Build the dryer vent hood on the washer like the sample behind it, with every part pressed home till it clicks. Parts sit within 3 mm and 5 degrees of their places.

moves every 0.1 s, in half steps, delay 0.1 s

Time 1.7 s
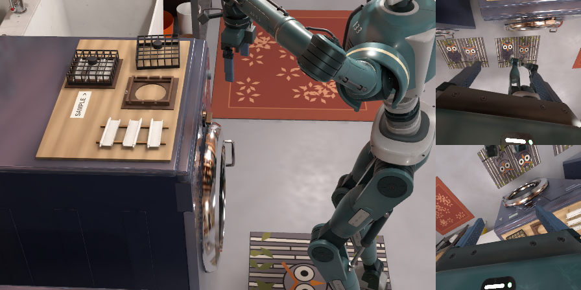C541 R526757701500600500465500406110e579715752 L506759622500600501535499594110e549711560

hold
B501501504
B504504513
B509508525
B513513538
B516517549
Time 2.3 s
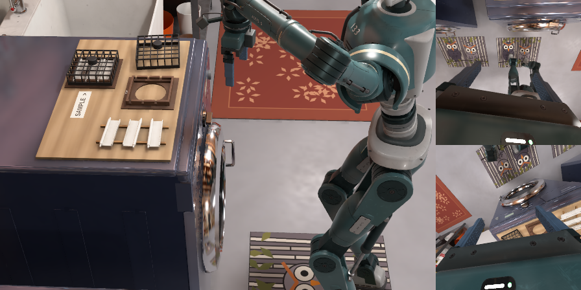C541 R519757693500600500472500404110e568715747 L505759612500600500528500596110e552711554

B519520559
B521522566
B522524571
B523525573
B523525574
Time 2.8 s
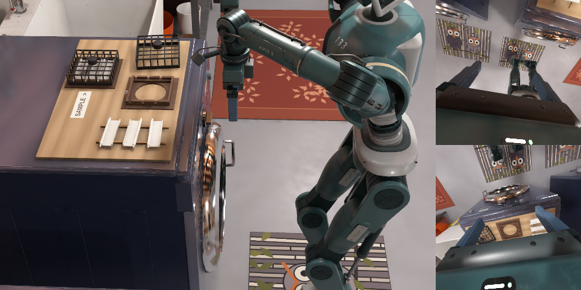C541 R500758661500600500495500400110e539715729 L504759579500600501505499600110e562711536

B523525573
B522524570
B520521563
B517518554
B514515545
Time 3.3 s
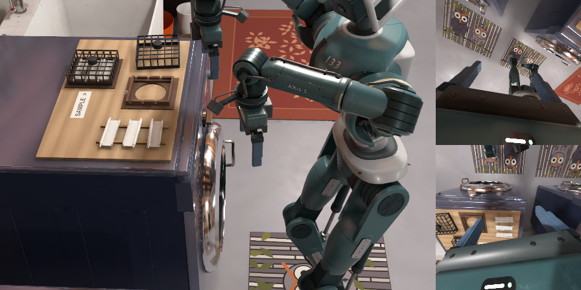C541 R487758620500600501521501402110e507715695 L513759542500600501479499598110e581711515

B511511534
B507507522
B503503509
hold
hold
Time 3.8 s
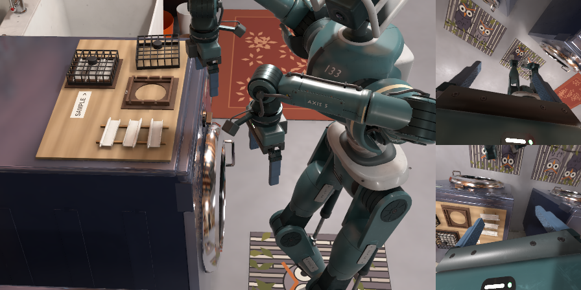C541 R485757605500600501530501405110e496715678 L518759530500600501470499595110e590711508

hold
hold
R488508503500510500460
R472518511500522500460
R449532519500538500460
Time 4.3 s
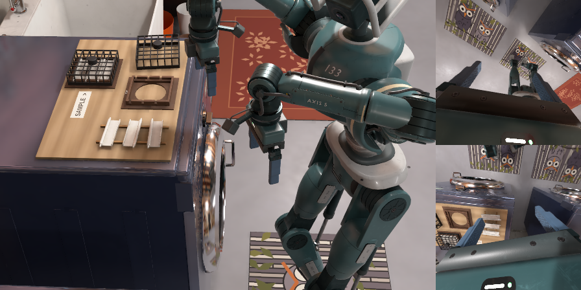C541 R484759606500600500525500403104e496715679 L518759531500600501470499595110e590711508

R432546526500554500460
R421554531500566500460
R413556533498570501467e487522514
R411556531498570501500e488522509
R413558533500570500500e486526504
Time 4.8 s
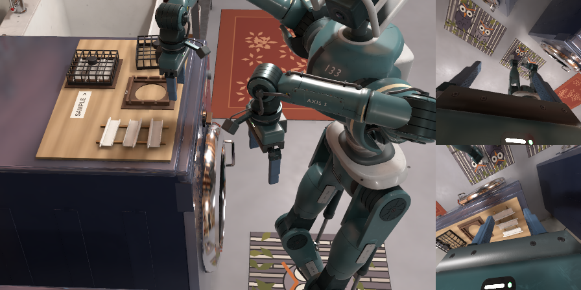C541 R464772614500600500469500405059e493721683 L518759531500600501470499595110e590711508

R413558533500570500500e485528498
R412558533501570502500
R413556531501568502500
R413556531498568501500
R413558531498570501500
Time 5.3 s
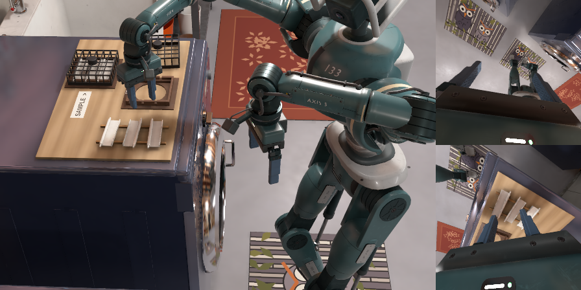C541 R437790624501600500413500451048e487732680 L518759531500600501470499595110e590711508

R413558533500570500500
R417558530500566500500
R424556526499558502500
R441556519499542502500
R458552513501524502500
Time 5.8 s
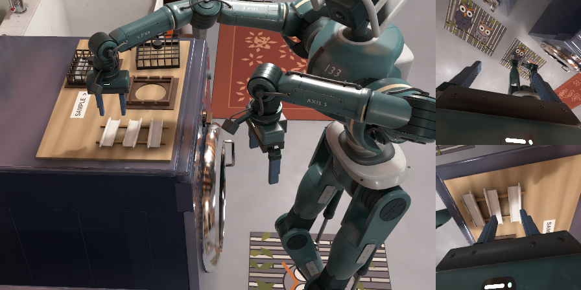C541 R417806632500600500400500506048e483747667 L518759531500600501470499595110e590711508

R477540506500510500500
R490524501
R496512501501500502500
hold
hold
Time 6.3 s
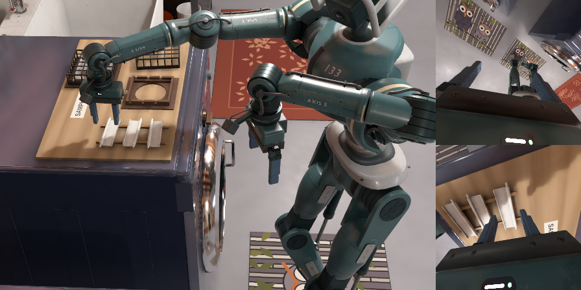C541 R413813634500600500401500511048e483754662 L518759531500600501470499595110e590711508

R499498498
hold
hold
R502508499
R504516501
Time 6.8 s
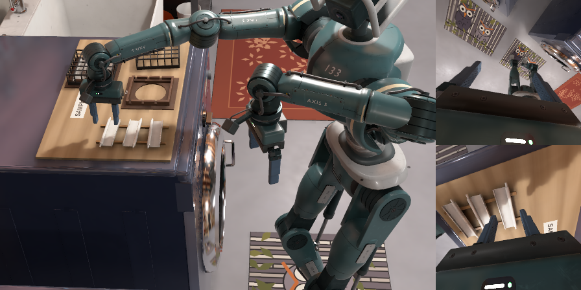C541 R414813633500600500401500511048e483754662 L518759531500600501470499595110e590711508

R505526503500502500500
R505532503
R504532501
R502528499
R502520499
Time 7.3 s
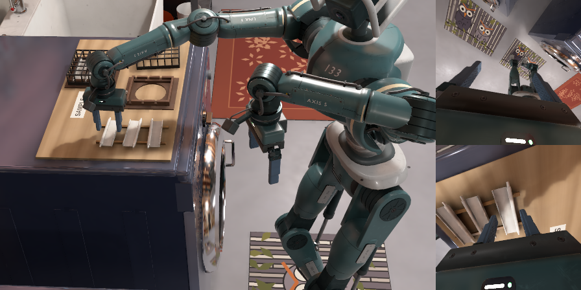C541 R415820634500600500401500512048e482755665 L518759531500600501470499595110e590711508

R500512500
R500504500500502500500
hold
hold
R498498501500500500483
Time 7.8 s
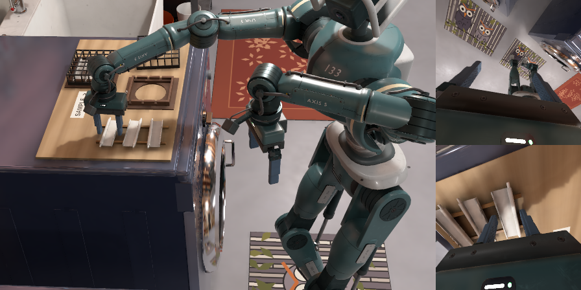C541 R415823634500600500401500513048e482757665 L518759531500600501470499595110e590711508

R498500501
hold
hold
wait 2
R502494499
R502484501
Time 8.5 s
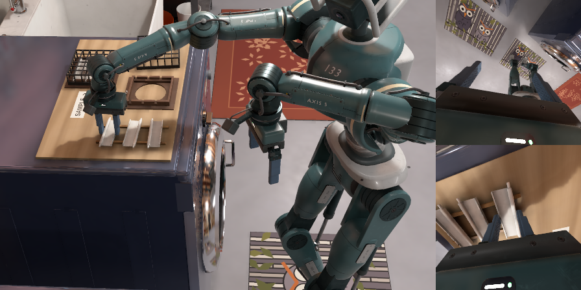C541 R415822634500600500401500513035e482757665 L518759531500600501470499595110e590711508

R502472508
R505466517500498500500
R512470540
R520478563500498500500e504454588
R528490584499498498500e511458598
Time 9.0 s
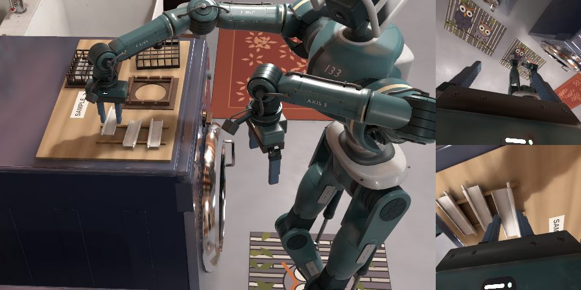C541 R417815642499600500401499511035e482748679 L518759531500600501470499595110e590711508

R531498597499498498500
R534502601499496498500
R534502599e530496602
R531500597500496500500e533504595
R531502595
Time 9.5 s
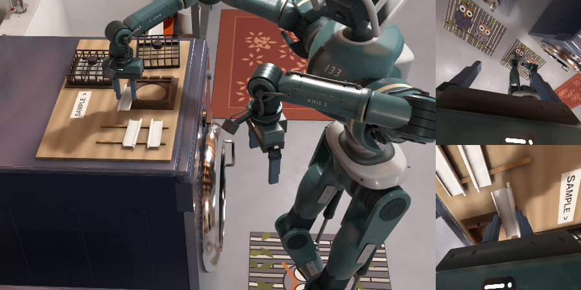C541 R426814669500600499400500508035e490744707 L518759531500600501470499595110e590710508

R526504578500498500500
R519508559502498499500
R510508532
R504508514
R501508504
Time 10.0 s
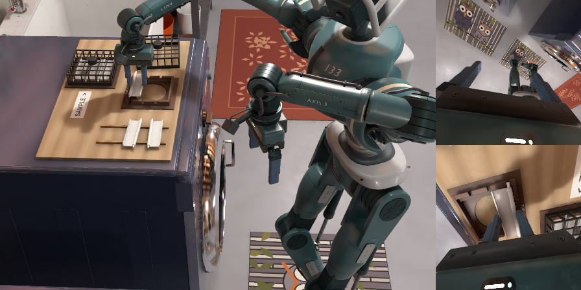C541 R431816683500600500400500507035e495745718 L518759531500600501470499595110e590710508

R501508502
R500506500
hold
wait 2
R499500498
R498502499
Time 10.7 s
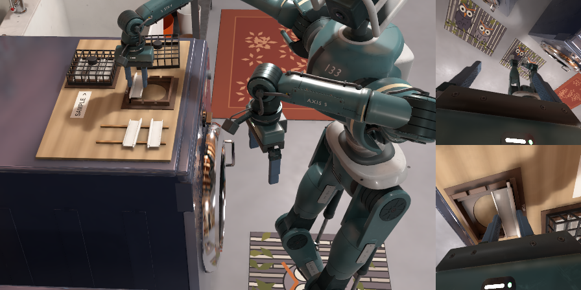C541 R431817683500600500400500507035e495745718 L518759531500600501470499595110e590710508

R498506499
R499508498
R500508500
hold
R500502500
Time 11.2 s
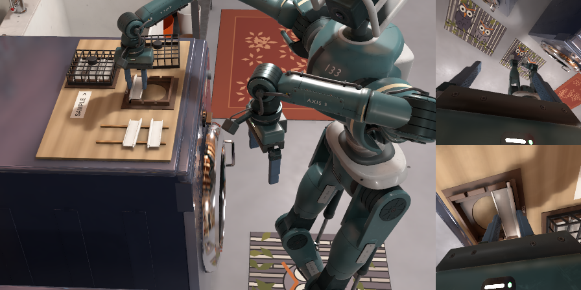C541 R431819683500600500400500507035e495746718 L518759531500600501470499595110e590710508

hold
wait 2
R500500500500500500510
R500500500500500500506
hold
hold
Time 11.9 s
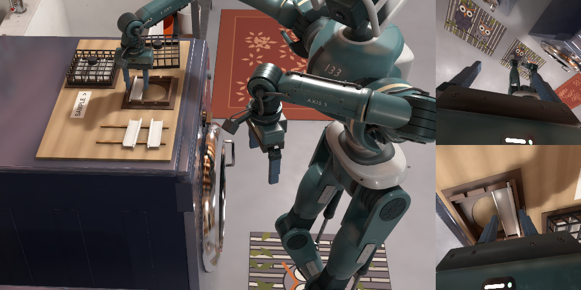C541 R431819683500600500400500507045e495746718 L518759531500600501470499595110e590710508

R500498500
R500492500
R500490500
R500494500
R500498500
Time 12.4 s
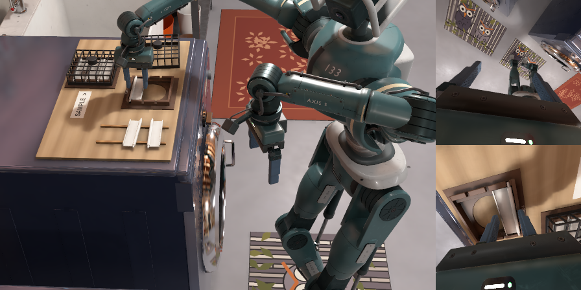C541 R431818683500600500400500507041e495746718 L518759531500600501470499595110e590710508

R500498500500500500475
hold
hold
hold
hold
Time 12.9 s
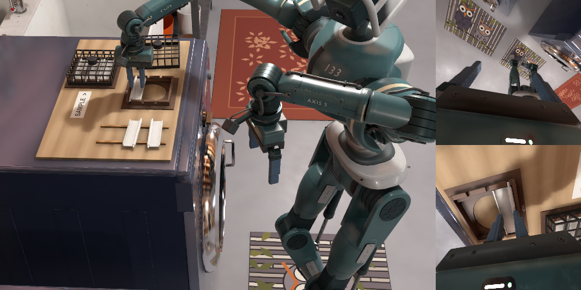C541 R431817683500600500400500507016e495745718 L518759531500600501470499595110e590710508

hold
R500502500
R500508500
R500514500
R500516500
R500516500
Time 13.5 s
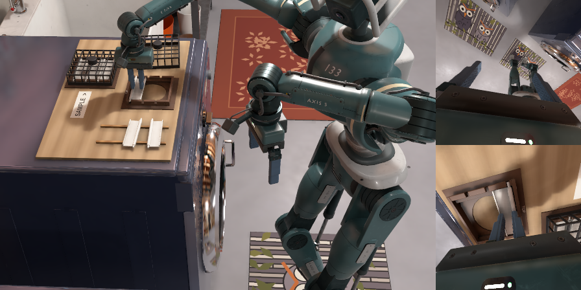C541 R431819683500600500400500507016e495746718 L518759531500600501470499595110e590710508

R501522502
R501528502
R501532502e496522501
R501534502499500496500
R501536502
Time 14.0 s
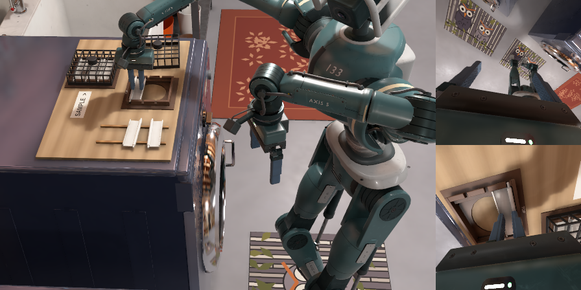C541 R431819683498600500400498507016e495747718 L519759530500600501470499595110e590710508

R500536500
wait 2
R500526500
R500514500
R500494494
R501474481497500497532
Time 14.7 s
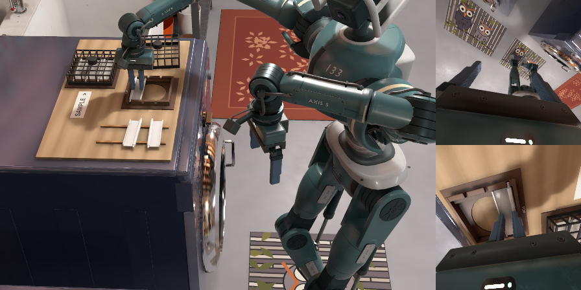C541 R431819683499600501400499507016e495748718 L519759531500600501470499595110e590711508

R501464454
R502472427500502500500
R501486407
R500498395500502500500
R499502391500502500500
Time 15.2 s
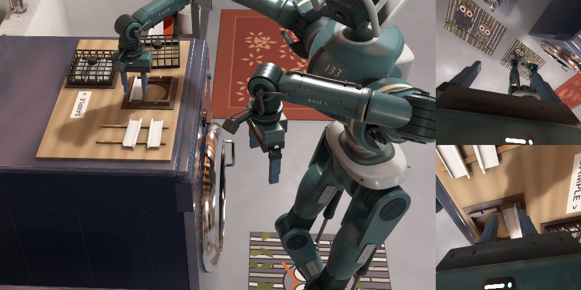C541 R431813668500600500400500508048e491745710 L518759531500600501470499595110e590711508

R501500390500502500500
R500500397500502500500e478496421
R500500403500502500500e484496422
R500500430
R501500454
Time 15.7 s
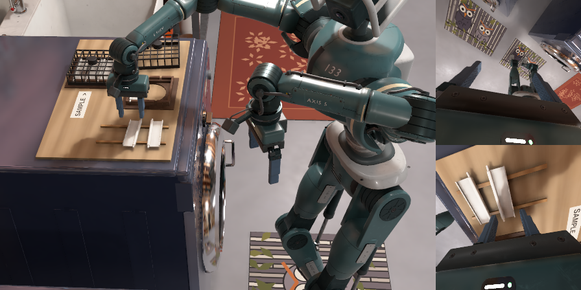C541 R430813639500600500400500510048e484744689 L518759531500600501470499595110e590710508

R499500482
hold
R500500500
R500500500
hold
R500506500
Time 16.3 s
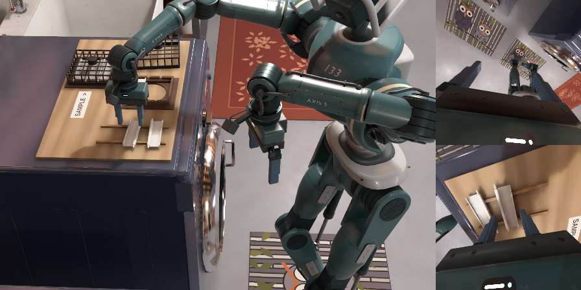C541 R431813633500600500400500510048e483745684 L518759531500600501470499595110e590711508

R500514500
R500522500
R500528500
R500528500
R500524500
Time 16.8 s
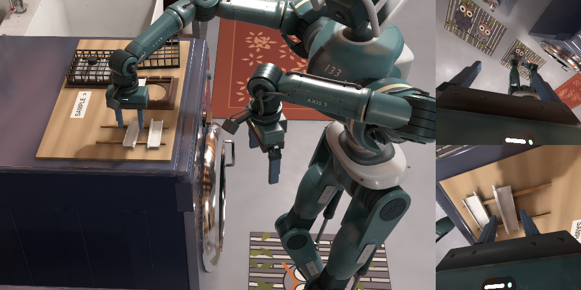C541 R431818633500600500400500510048e483747684 L518759531500600501470499595110e590711508

R500516500
R500508500
R500504500
hold
R500500500500500500484
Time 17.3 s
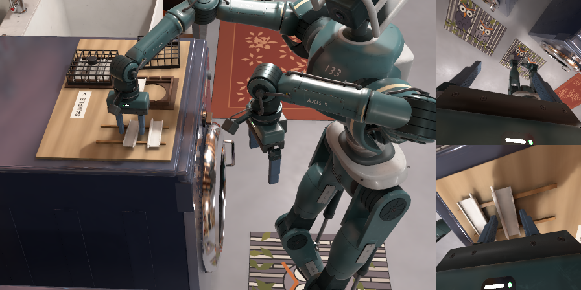C541 R431822633500600500400500510048e483749684 L518759531500600501470499595110e590711508

hold
R500502500
hold
hold
hold
hold
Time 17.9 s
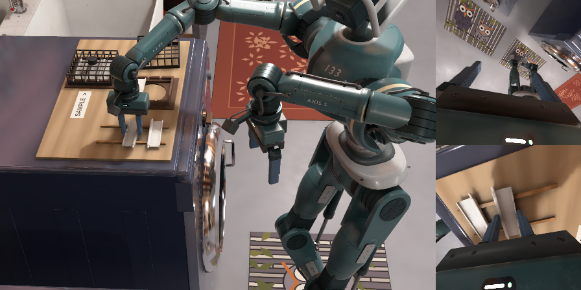C541 R431822633500600500400500510035e483749684 L518759531500600501470499595110e590711508

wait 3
R500492500
R501482502
R501470504500506500500
R503464510498518501500
R506470521499538498500
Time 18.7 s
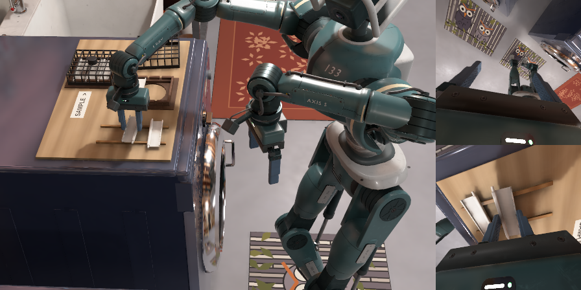C541 R431816634500600500401500516035e483746686 L518759531500600501470499595110e590711508

R506482531499558498500
R506494540500572500500
R510500545500580500500e510484537
R510500547499584498500e511482534
R508500547499586498500
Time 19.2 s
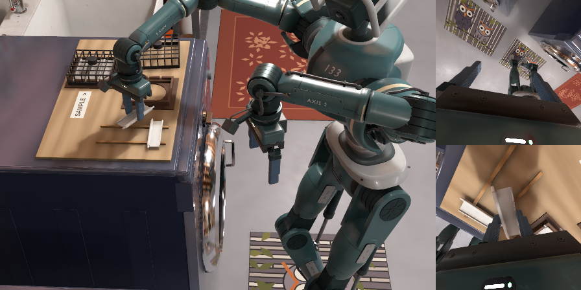C541 R433814645500600500434500575035e486742695 L518759531500600501470499595110e590711508

R508500547499586498500
R508500546500584500500
R510500545500584500500e512504540
R510500545499586498500
R510502547499586498500
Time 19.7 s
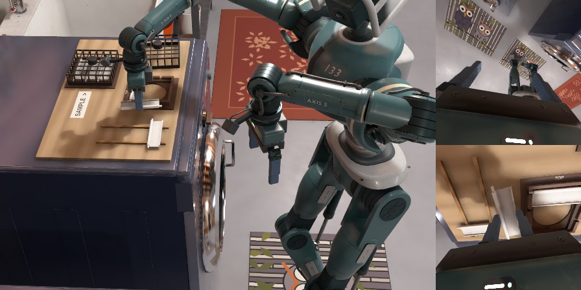C541 R436814657500600500509500600035e490741706 L518759531500600501470499595110e590711508

R508500547499584498500e516508539
R508500547499586498500e516512539
R510500547501586498500
R510498545502586499500
R510500545500584500500e520512536
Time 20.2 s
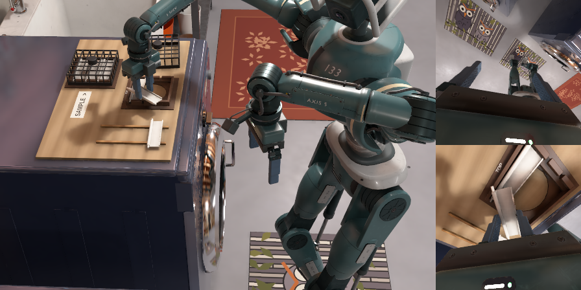C541 R438814669500600500573500568035e494742714 L518759531500600501470499595110e590711508

R508502546499584498500
R508502546499582498500
R508504537500568500500
R506508530500550500500
R503508518500528500500
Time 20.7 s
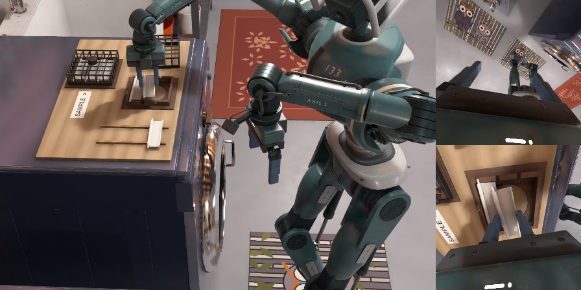C541 R440815681500600500600500499035e500744724 L518759531500600501470499595110e590711508

R502508508500512500500
R501508502
R500508500
hold
R500502500
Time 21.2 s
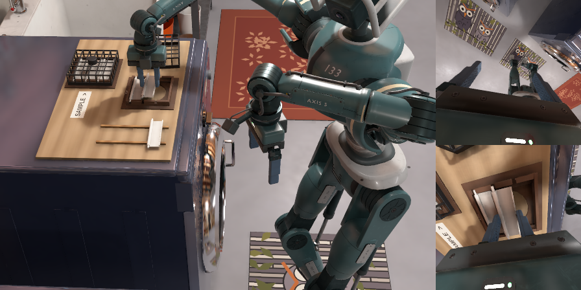C541 R440817682500600500600500494035e500745725 L518759531500600501470499595110e590711508

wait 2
R500502500
R500504500
R501506502e499510502
R501510502e499516504
R500510500e499514502
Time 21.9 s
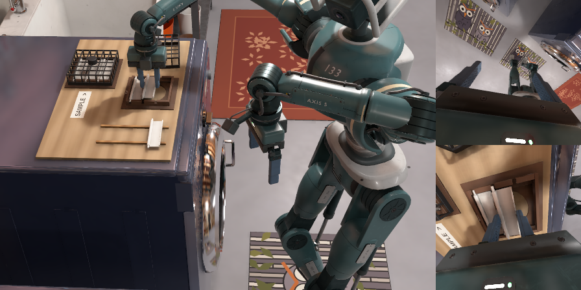C541 R440818682500600500600500494035e500746725 L518759531500600501470499595110e590711508

R502506499e501506502
hold
R500500500
hold
hold
R500500500500500500510
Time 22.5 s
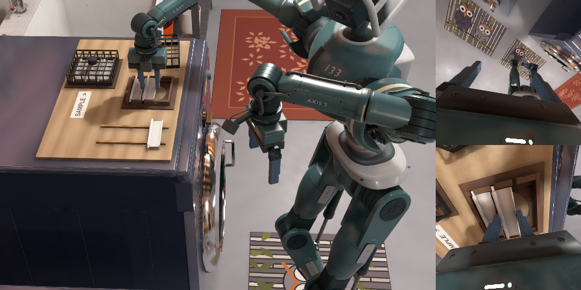C541 R441819682500600500600500494035e500748725 L518759531500600501470499595110e590711508

R500500500500500500506
hold
R500496500
R500492500
R500490500
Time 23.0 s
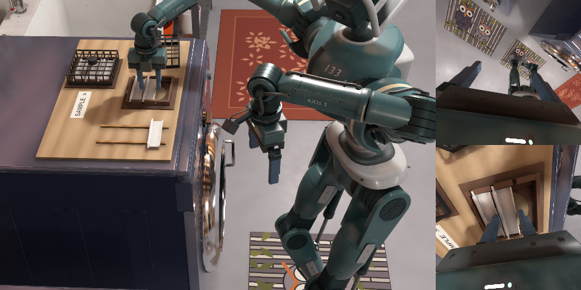C541 R441819682500600500600500494041e500748725 L518759531500600501470499595110e590711508

hold
R500498500
R500500500500500500475
hold
hold
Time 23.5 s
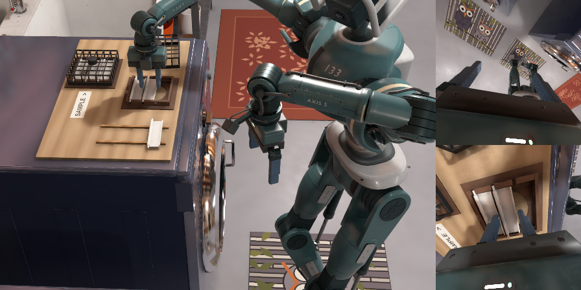C541 R441817682500600500600500494031e500747725 L518759531500600501470499595110e590711508

hold
hold
hold
hold
R500506500
R500514500
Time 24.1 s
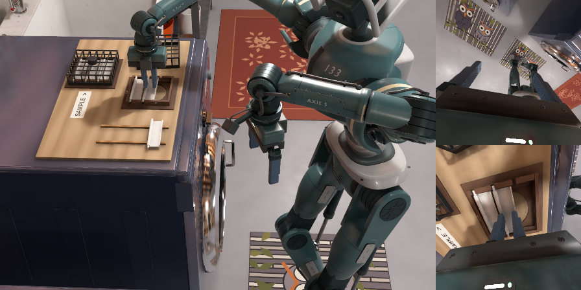C541 R441818682500600500600500494016e500747725 L518759531500600501470499595110e590711508

R500518500
R500518500
R501524502
R501528502
R501532502
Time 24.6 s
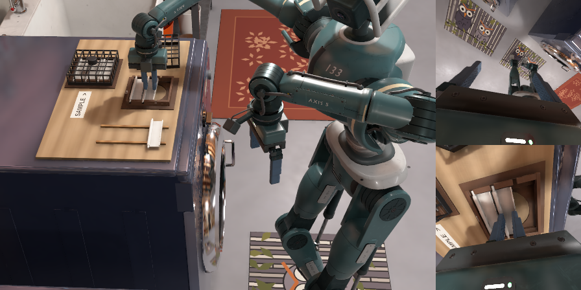C541 R441819682499600500600502494016e500748725 L519759531500600501470499595110e590710508

R500534500
R500536500
R500538500
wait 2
R500528500
R502516499
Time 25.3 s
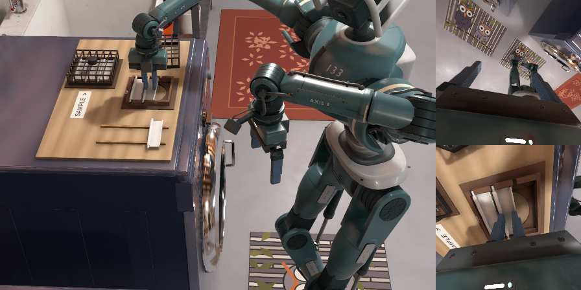C541 R441819682498600501600502494016e500748725 L519759531500600501470499595110e590711508

R502494493
R503474481499498496532
R506466451
R511472425
R515488405e471478452
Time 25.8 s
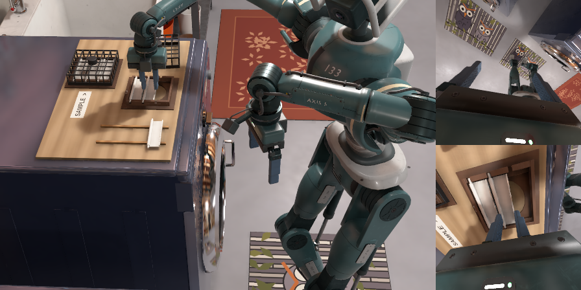C541 R441814675500600501600500495030e498746723 L518759531500600501470499595110e590711508

R516498393500498500500
R515500389
R515500391498498501500
R514500395
R512502404499498498500
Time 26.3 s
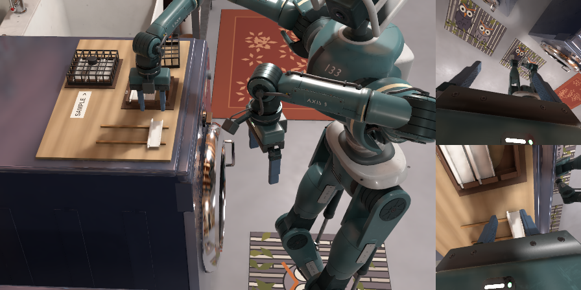C541 R446813646500600500600500496048e490742707 L518759531500600501470499595110e590710508

R510500427
R507500457
R503500481
R500500494
hold
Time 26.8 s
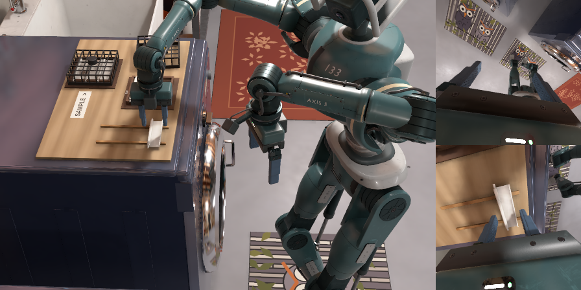C541 R447813631500600500600500497048e485742694 L518759531500600501470499595110e590710508

hold
hold
hold
R501500502
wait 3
R498506501
R498514501
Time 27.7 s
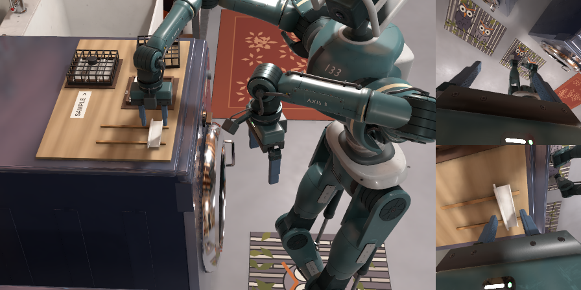C541 R447813632500600500600500497048e486742694 L518759531500600501470499595110e590710508

R498522501
R498528501
R500528500
R500524500501498502500e498502494
R500516500
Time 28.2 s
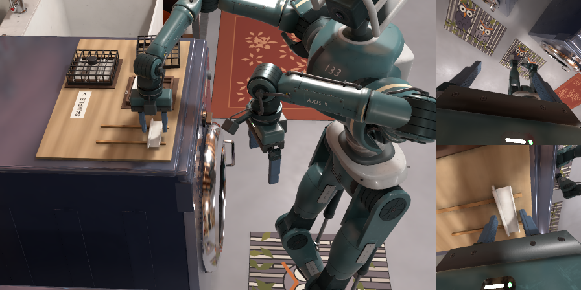C541 R447820632500600500600500497048e485745694 L518759531500600501470499595110e590710508

R499508498500500500500
hold
hold
R500500500500500500484
hold
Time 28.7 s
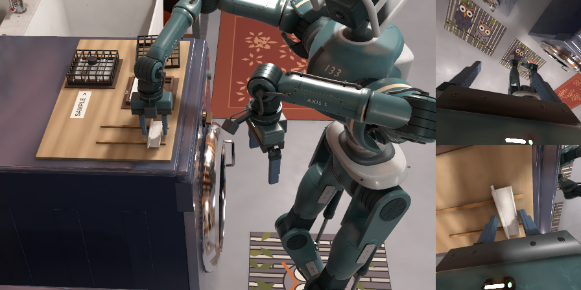C541 R447822632500600500600500498045e485745693 L518759531500600501470499595110e590711508

hold
hold
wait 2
R500492500
R501482502
R502470514
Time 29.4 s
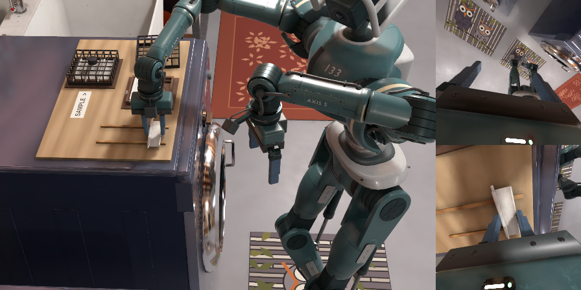C541 R447821632500600500600500498035e485745693 L518759531500600501470499595110e590711508

R502464531
R503472561
R507484589500502500500
R507494608
R507500616500502500500
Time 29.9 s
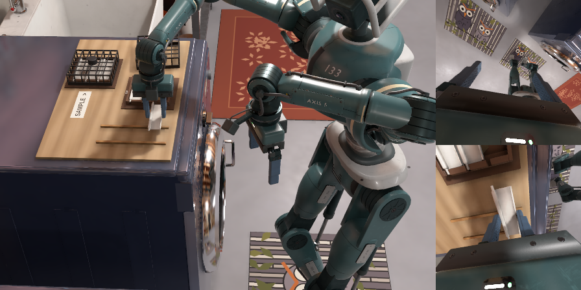C541 R448814644500600500600500497035e489742705 L518759531500600501470499595110e590711508

R508502618
R507500614502502499500
R505504598
R504508578500502500500e536510544
R504510547
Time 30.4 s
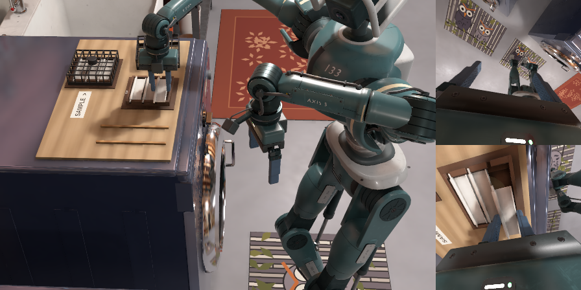C541 R450814675500600500600500495035e502746727 L518759531500600501470499595110e590711508

R501508520
R500510506
R498508501
R500504500
hold
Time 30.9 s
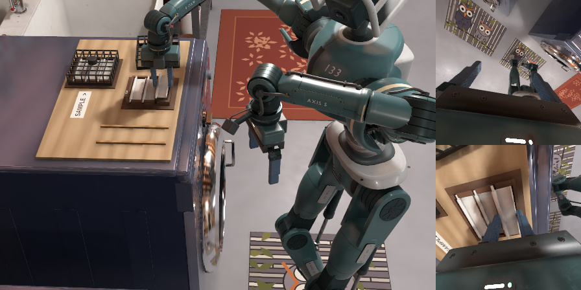C541 R450817682500600500600500495035e505747731 L518759531500600501470499595110e590710508

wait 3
R499502498
R499504498500502500500
R500508500
R500510500
R500508500
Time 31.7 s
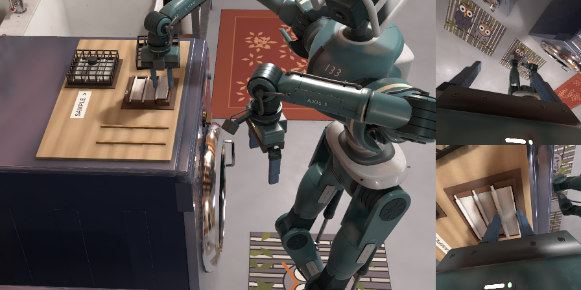C541 R450818682500600500600500494035e505748731 L518759531500600501470499595110e590710508

R500506500
R500504500
hold
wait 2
R500498500
R500496500500500500510
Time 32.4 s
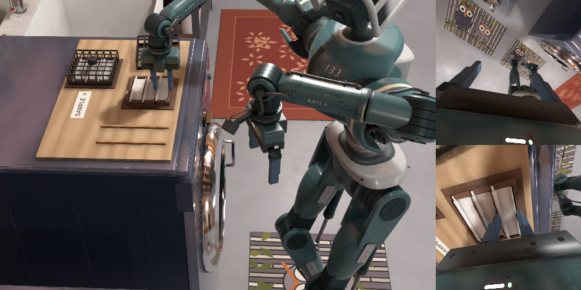C541 R450819682500600500600500494035e505748731 L518759531500600501470499595110e590710508

R500498500500500500506
hold
R500500500
hold
R500494500
R500490500
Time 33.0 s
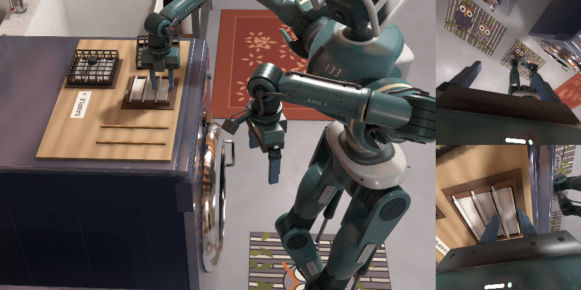C541 R450818682500600500600500494041e505748731 L518759531500600501470499595110e590710508

R500492500
R500496500
hold
R500498500500500500475
hold
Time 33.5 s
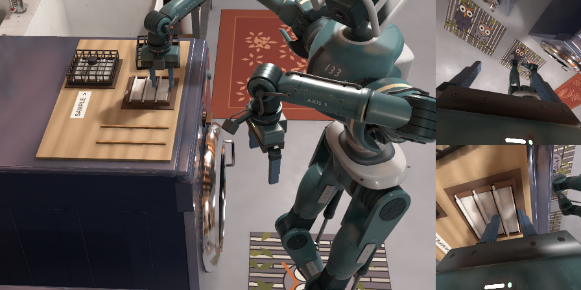C541 R450817682500600500600500494037e505748731 L518759531500600501470499595110e590710508

hold
hold
hold
hold
R500502500
R500510500
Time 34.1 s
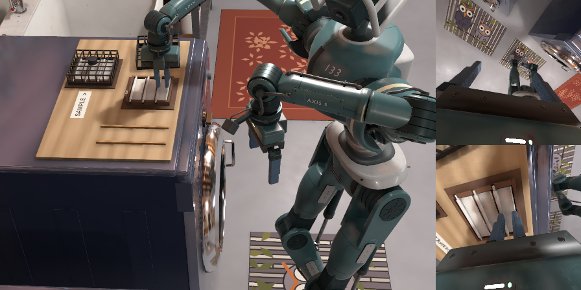C541 R450817682500600500600500494016e505748731 L518759531500600501470499595110e590710508

R500518500
R500520500
R500518500
R500524500
R500528500
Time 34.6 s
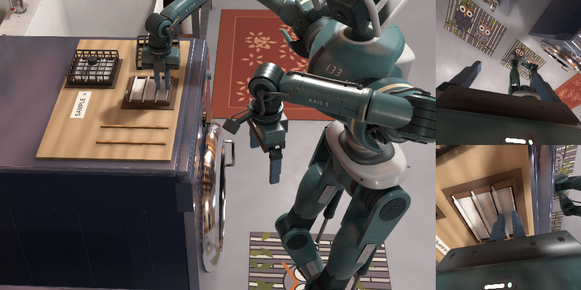C541 R450819682499600500600501494016e505748731 L519759531500600501470499595110e590710508

R500532500
R500534500
R500536500
R500538500
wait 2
R500528500
R500514500
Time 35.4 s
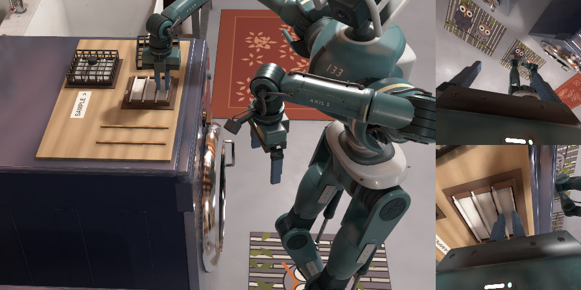C541 R450819682498600501600502494016e505748731 L519759531499600501470499595110e590710508

R499488498
R500458500
R499434504e509478504
R500434516500498500530e512476505
R496452542500496500500
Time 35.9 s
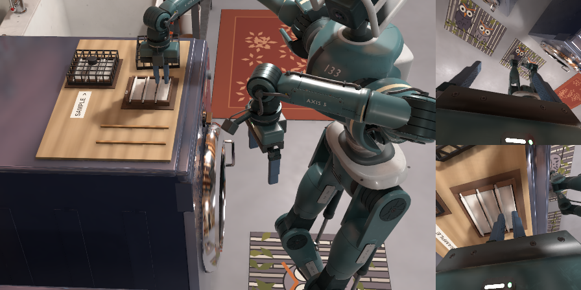C541 R450811682500600500600500494016e506746731 L518759531500600501470499595110e590711508

R491474570499496498500
R487488594500496500500
R485496609500494500500
R486500613500494500500
R485502611501494502500
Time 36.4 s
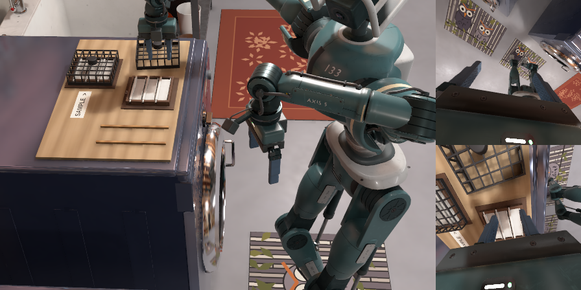C541 R448804703500600500600500498046e513748738 L518759531500600501470499595110e590711508

R487502609501494502500
R487502601502494499500
R490500575502496499500
R493500545
R495500522502498501500
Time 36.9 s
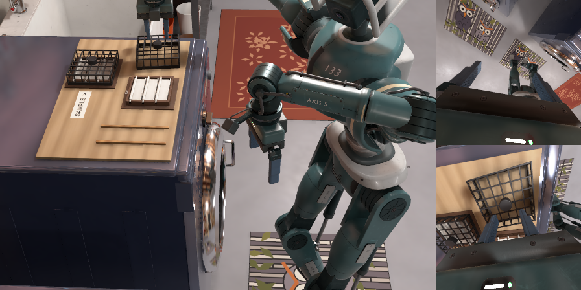C541 R444804730500600500600500503046e518752742 L518759531500600501470499595110e590711508

hold
R500500500500500500500
R499500498
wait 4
R499500498
hold
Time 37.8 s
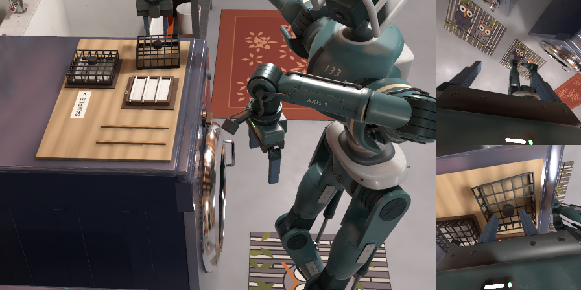C541 R444804733500600500600500504046e518752742 L518759531500600501470499595110e590711508

hold
hold
R500508500
R499516498
R499526498
R499532498e502496499
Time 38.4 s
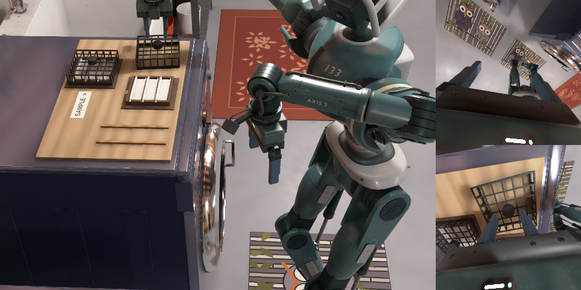C541 R444806732500600500600500504046e518752742 L518759531500600501470499595110e590711508

R499532498e500500500
R499524498e500502500
R500518500e500502500
R500510500
hold
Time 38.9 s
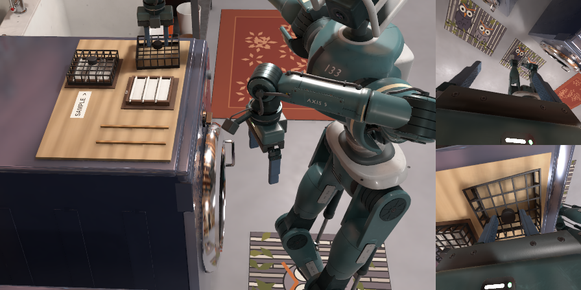C541 R444813732500600500600500504046e518753742 L518759531500600501470499595110e590710508

R500502500
R500500500500500500475
R500500500
hold
hold
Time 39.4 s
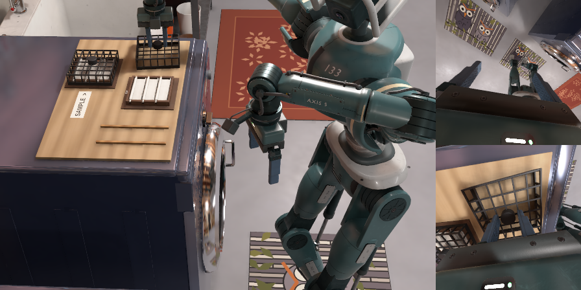C541 R444814732500600500600500504034e518753742 L518759531500600501470499595110e590711508

hold
hold
hold
R500500500500500500504
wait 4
R500490500
R499478498
R499466490
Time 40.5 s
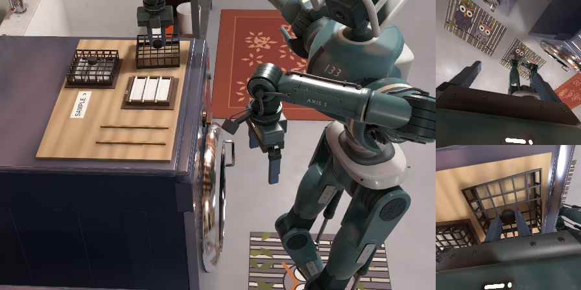C541 R444811732500600500600500504028e518752742 L518759531500600501470499595110e590711508

R498458476
R497464447500504500500
R495480419500506500500
R495492400500506500500
R494498388499506498500
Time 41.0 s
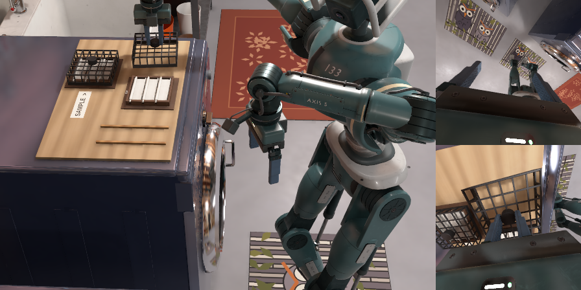C541 R442804715500600501600500500028e514749739 L518759531500600501470499595110e590710508

R493500384499506498500e459474461
R494500388500506500500
R494502398498506501500
R496506412498506501500
R497506441
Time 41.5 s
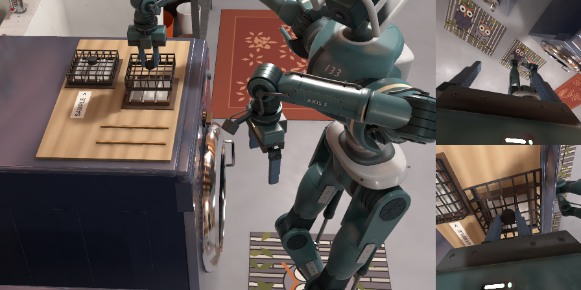C541 R441805688500600500600500495028e505744730 L518759531500600501470499595110e590710508

R498506469500502500500
R499506488
R499508498
hold
hold
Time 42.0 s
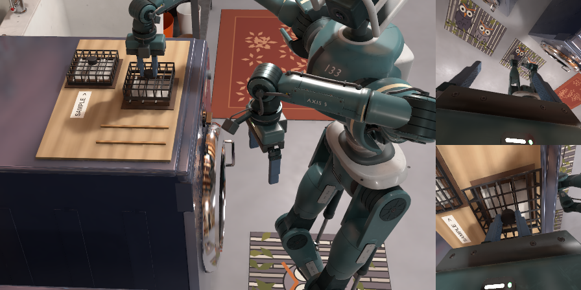C541 R440807682500600500600500493028e501744725 L518759531500600501470499595110e590711508

R500500500
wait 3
R500502500
R501506502
R499508502
R498508501
R500508500
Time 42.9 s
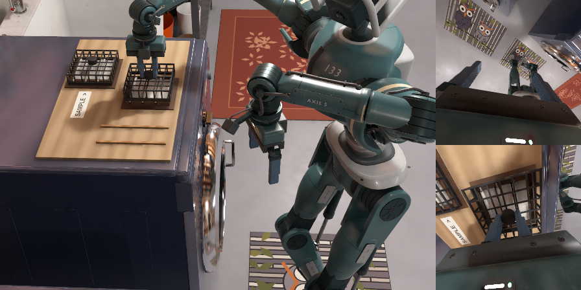C541 R440808682500600500600500493028e501744725 L518759531500600501470499595110e590711508

R500506500
R500504500
hold
hold
hold
R500506500
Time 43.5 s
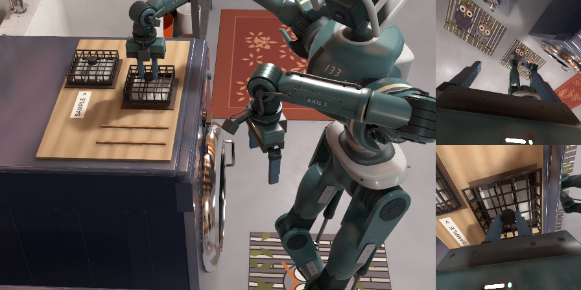C541 R440809682500600500600500493028e501745725 L518759531500600501470499595110e590711508

R500512500
R500518500
R500522500
R500524500
R501530502
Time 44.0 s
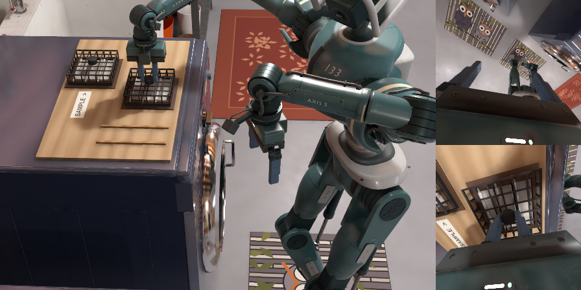C541 R440812682500600500600500493028e500746725 L519759531500600501470499595110e590710508

R501538502
R501542502499502498500
R501542502
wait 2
R501536502
R501532502
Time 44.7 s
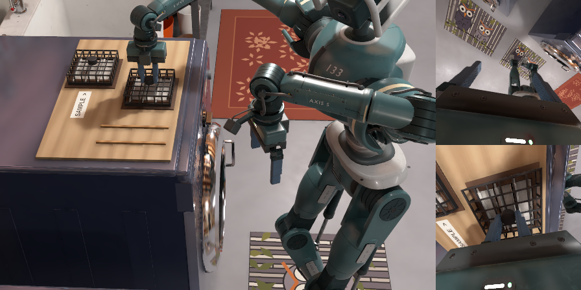C541 R440813682499600500600501493028e500746725 L519759531500600501470499595110e590711508

R501524502e499496498
R501516502e499496498
R501508502
R501500502
R500496500
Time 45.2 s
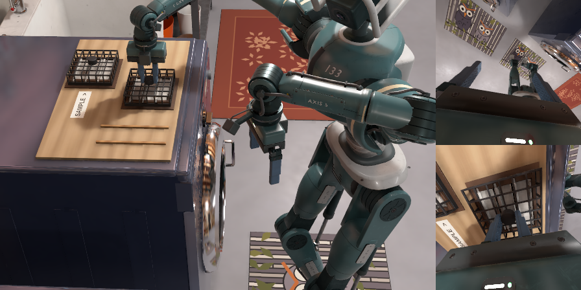C541 R440813682499600500600501493028e500745725 L519759531500600501470499595110e590711508

R500494500
R500494500
hold
hold
hold
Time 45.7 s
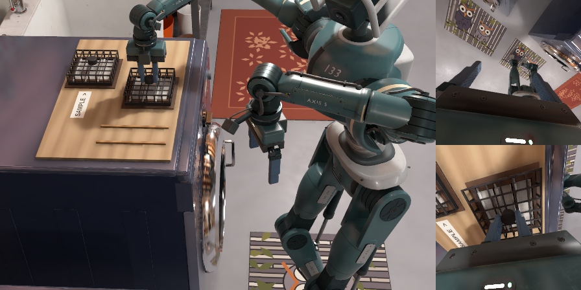C541 R440812682500600500600500492028e500745725 L518759531500600501470499595110e590711508

R500500500
R500502500
R500504500
R500502500500500500518
hold
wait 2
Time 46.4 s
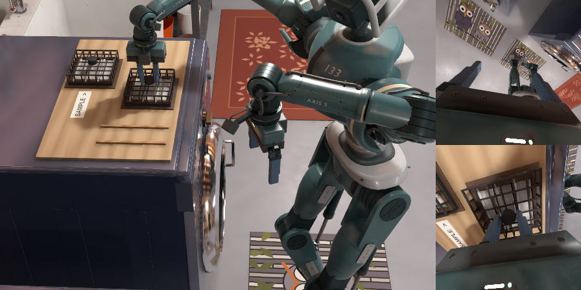C541 R440813682500600500600500492037e500745725 L518759531500600501470499595110e590711508

hold
R500494500
R502482499
R504464499
R506450498
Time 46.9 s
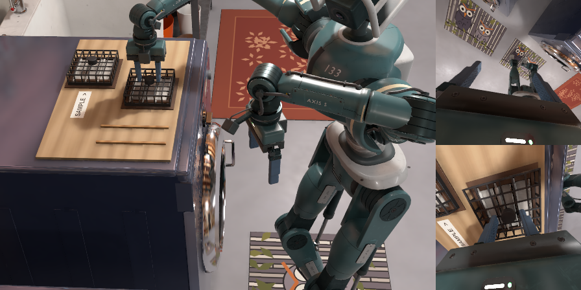C541 R440811682500600500600500492046e501745725 L518759531500600501470499595110e590711508

R515440494
R524436490
R532436490
R536442489
R529458491
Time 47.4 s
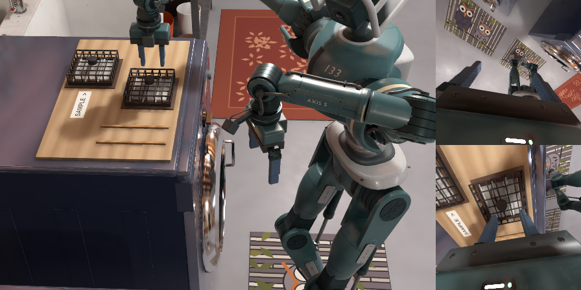C541 R445795680500600500600500492046e504740727 L518759531500600501470499595110e590711508

R519474493
R507486496
hold
hold
R500502500500498500500
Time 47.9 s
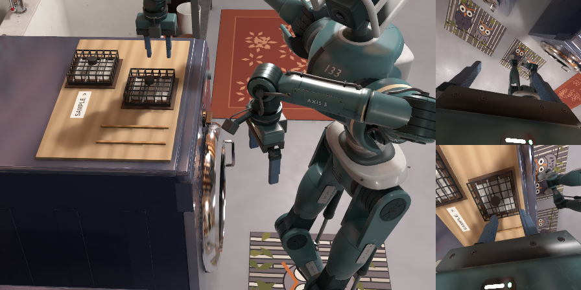C541 R450788679500600500600500492046e505739728 L518759531500600501470499595110e590711508

hold
hold
hold
hold
hold
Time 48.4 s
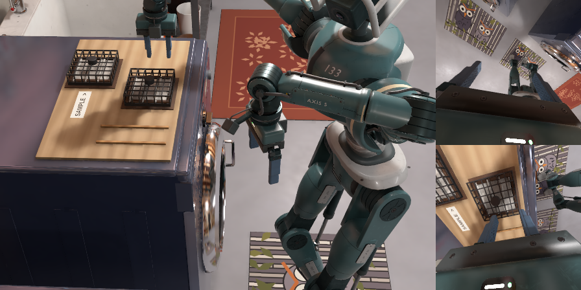C541 R450788679500600500600500493046e505739728 L518759531500600501470499595110e590711508

hold
hold
hold
hold
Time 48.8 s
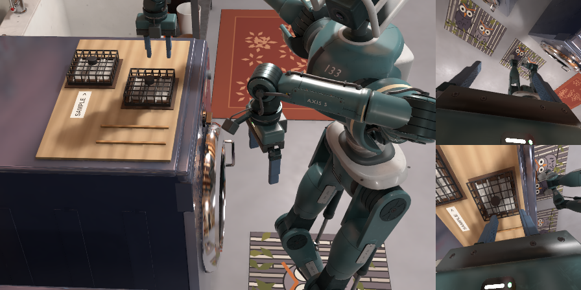C541 R450788679500600500600500493046e505739728 L518759531500600501470499595110e590711508

hold
hold
hold
hold
hold
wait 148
done
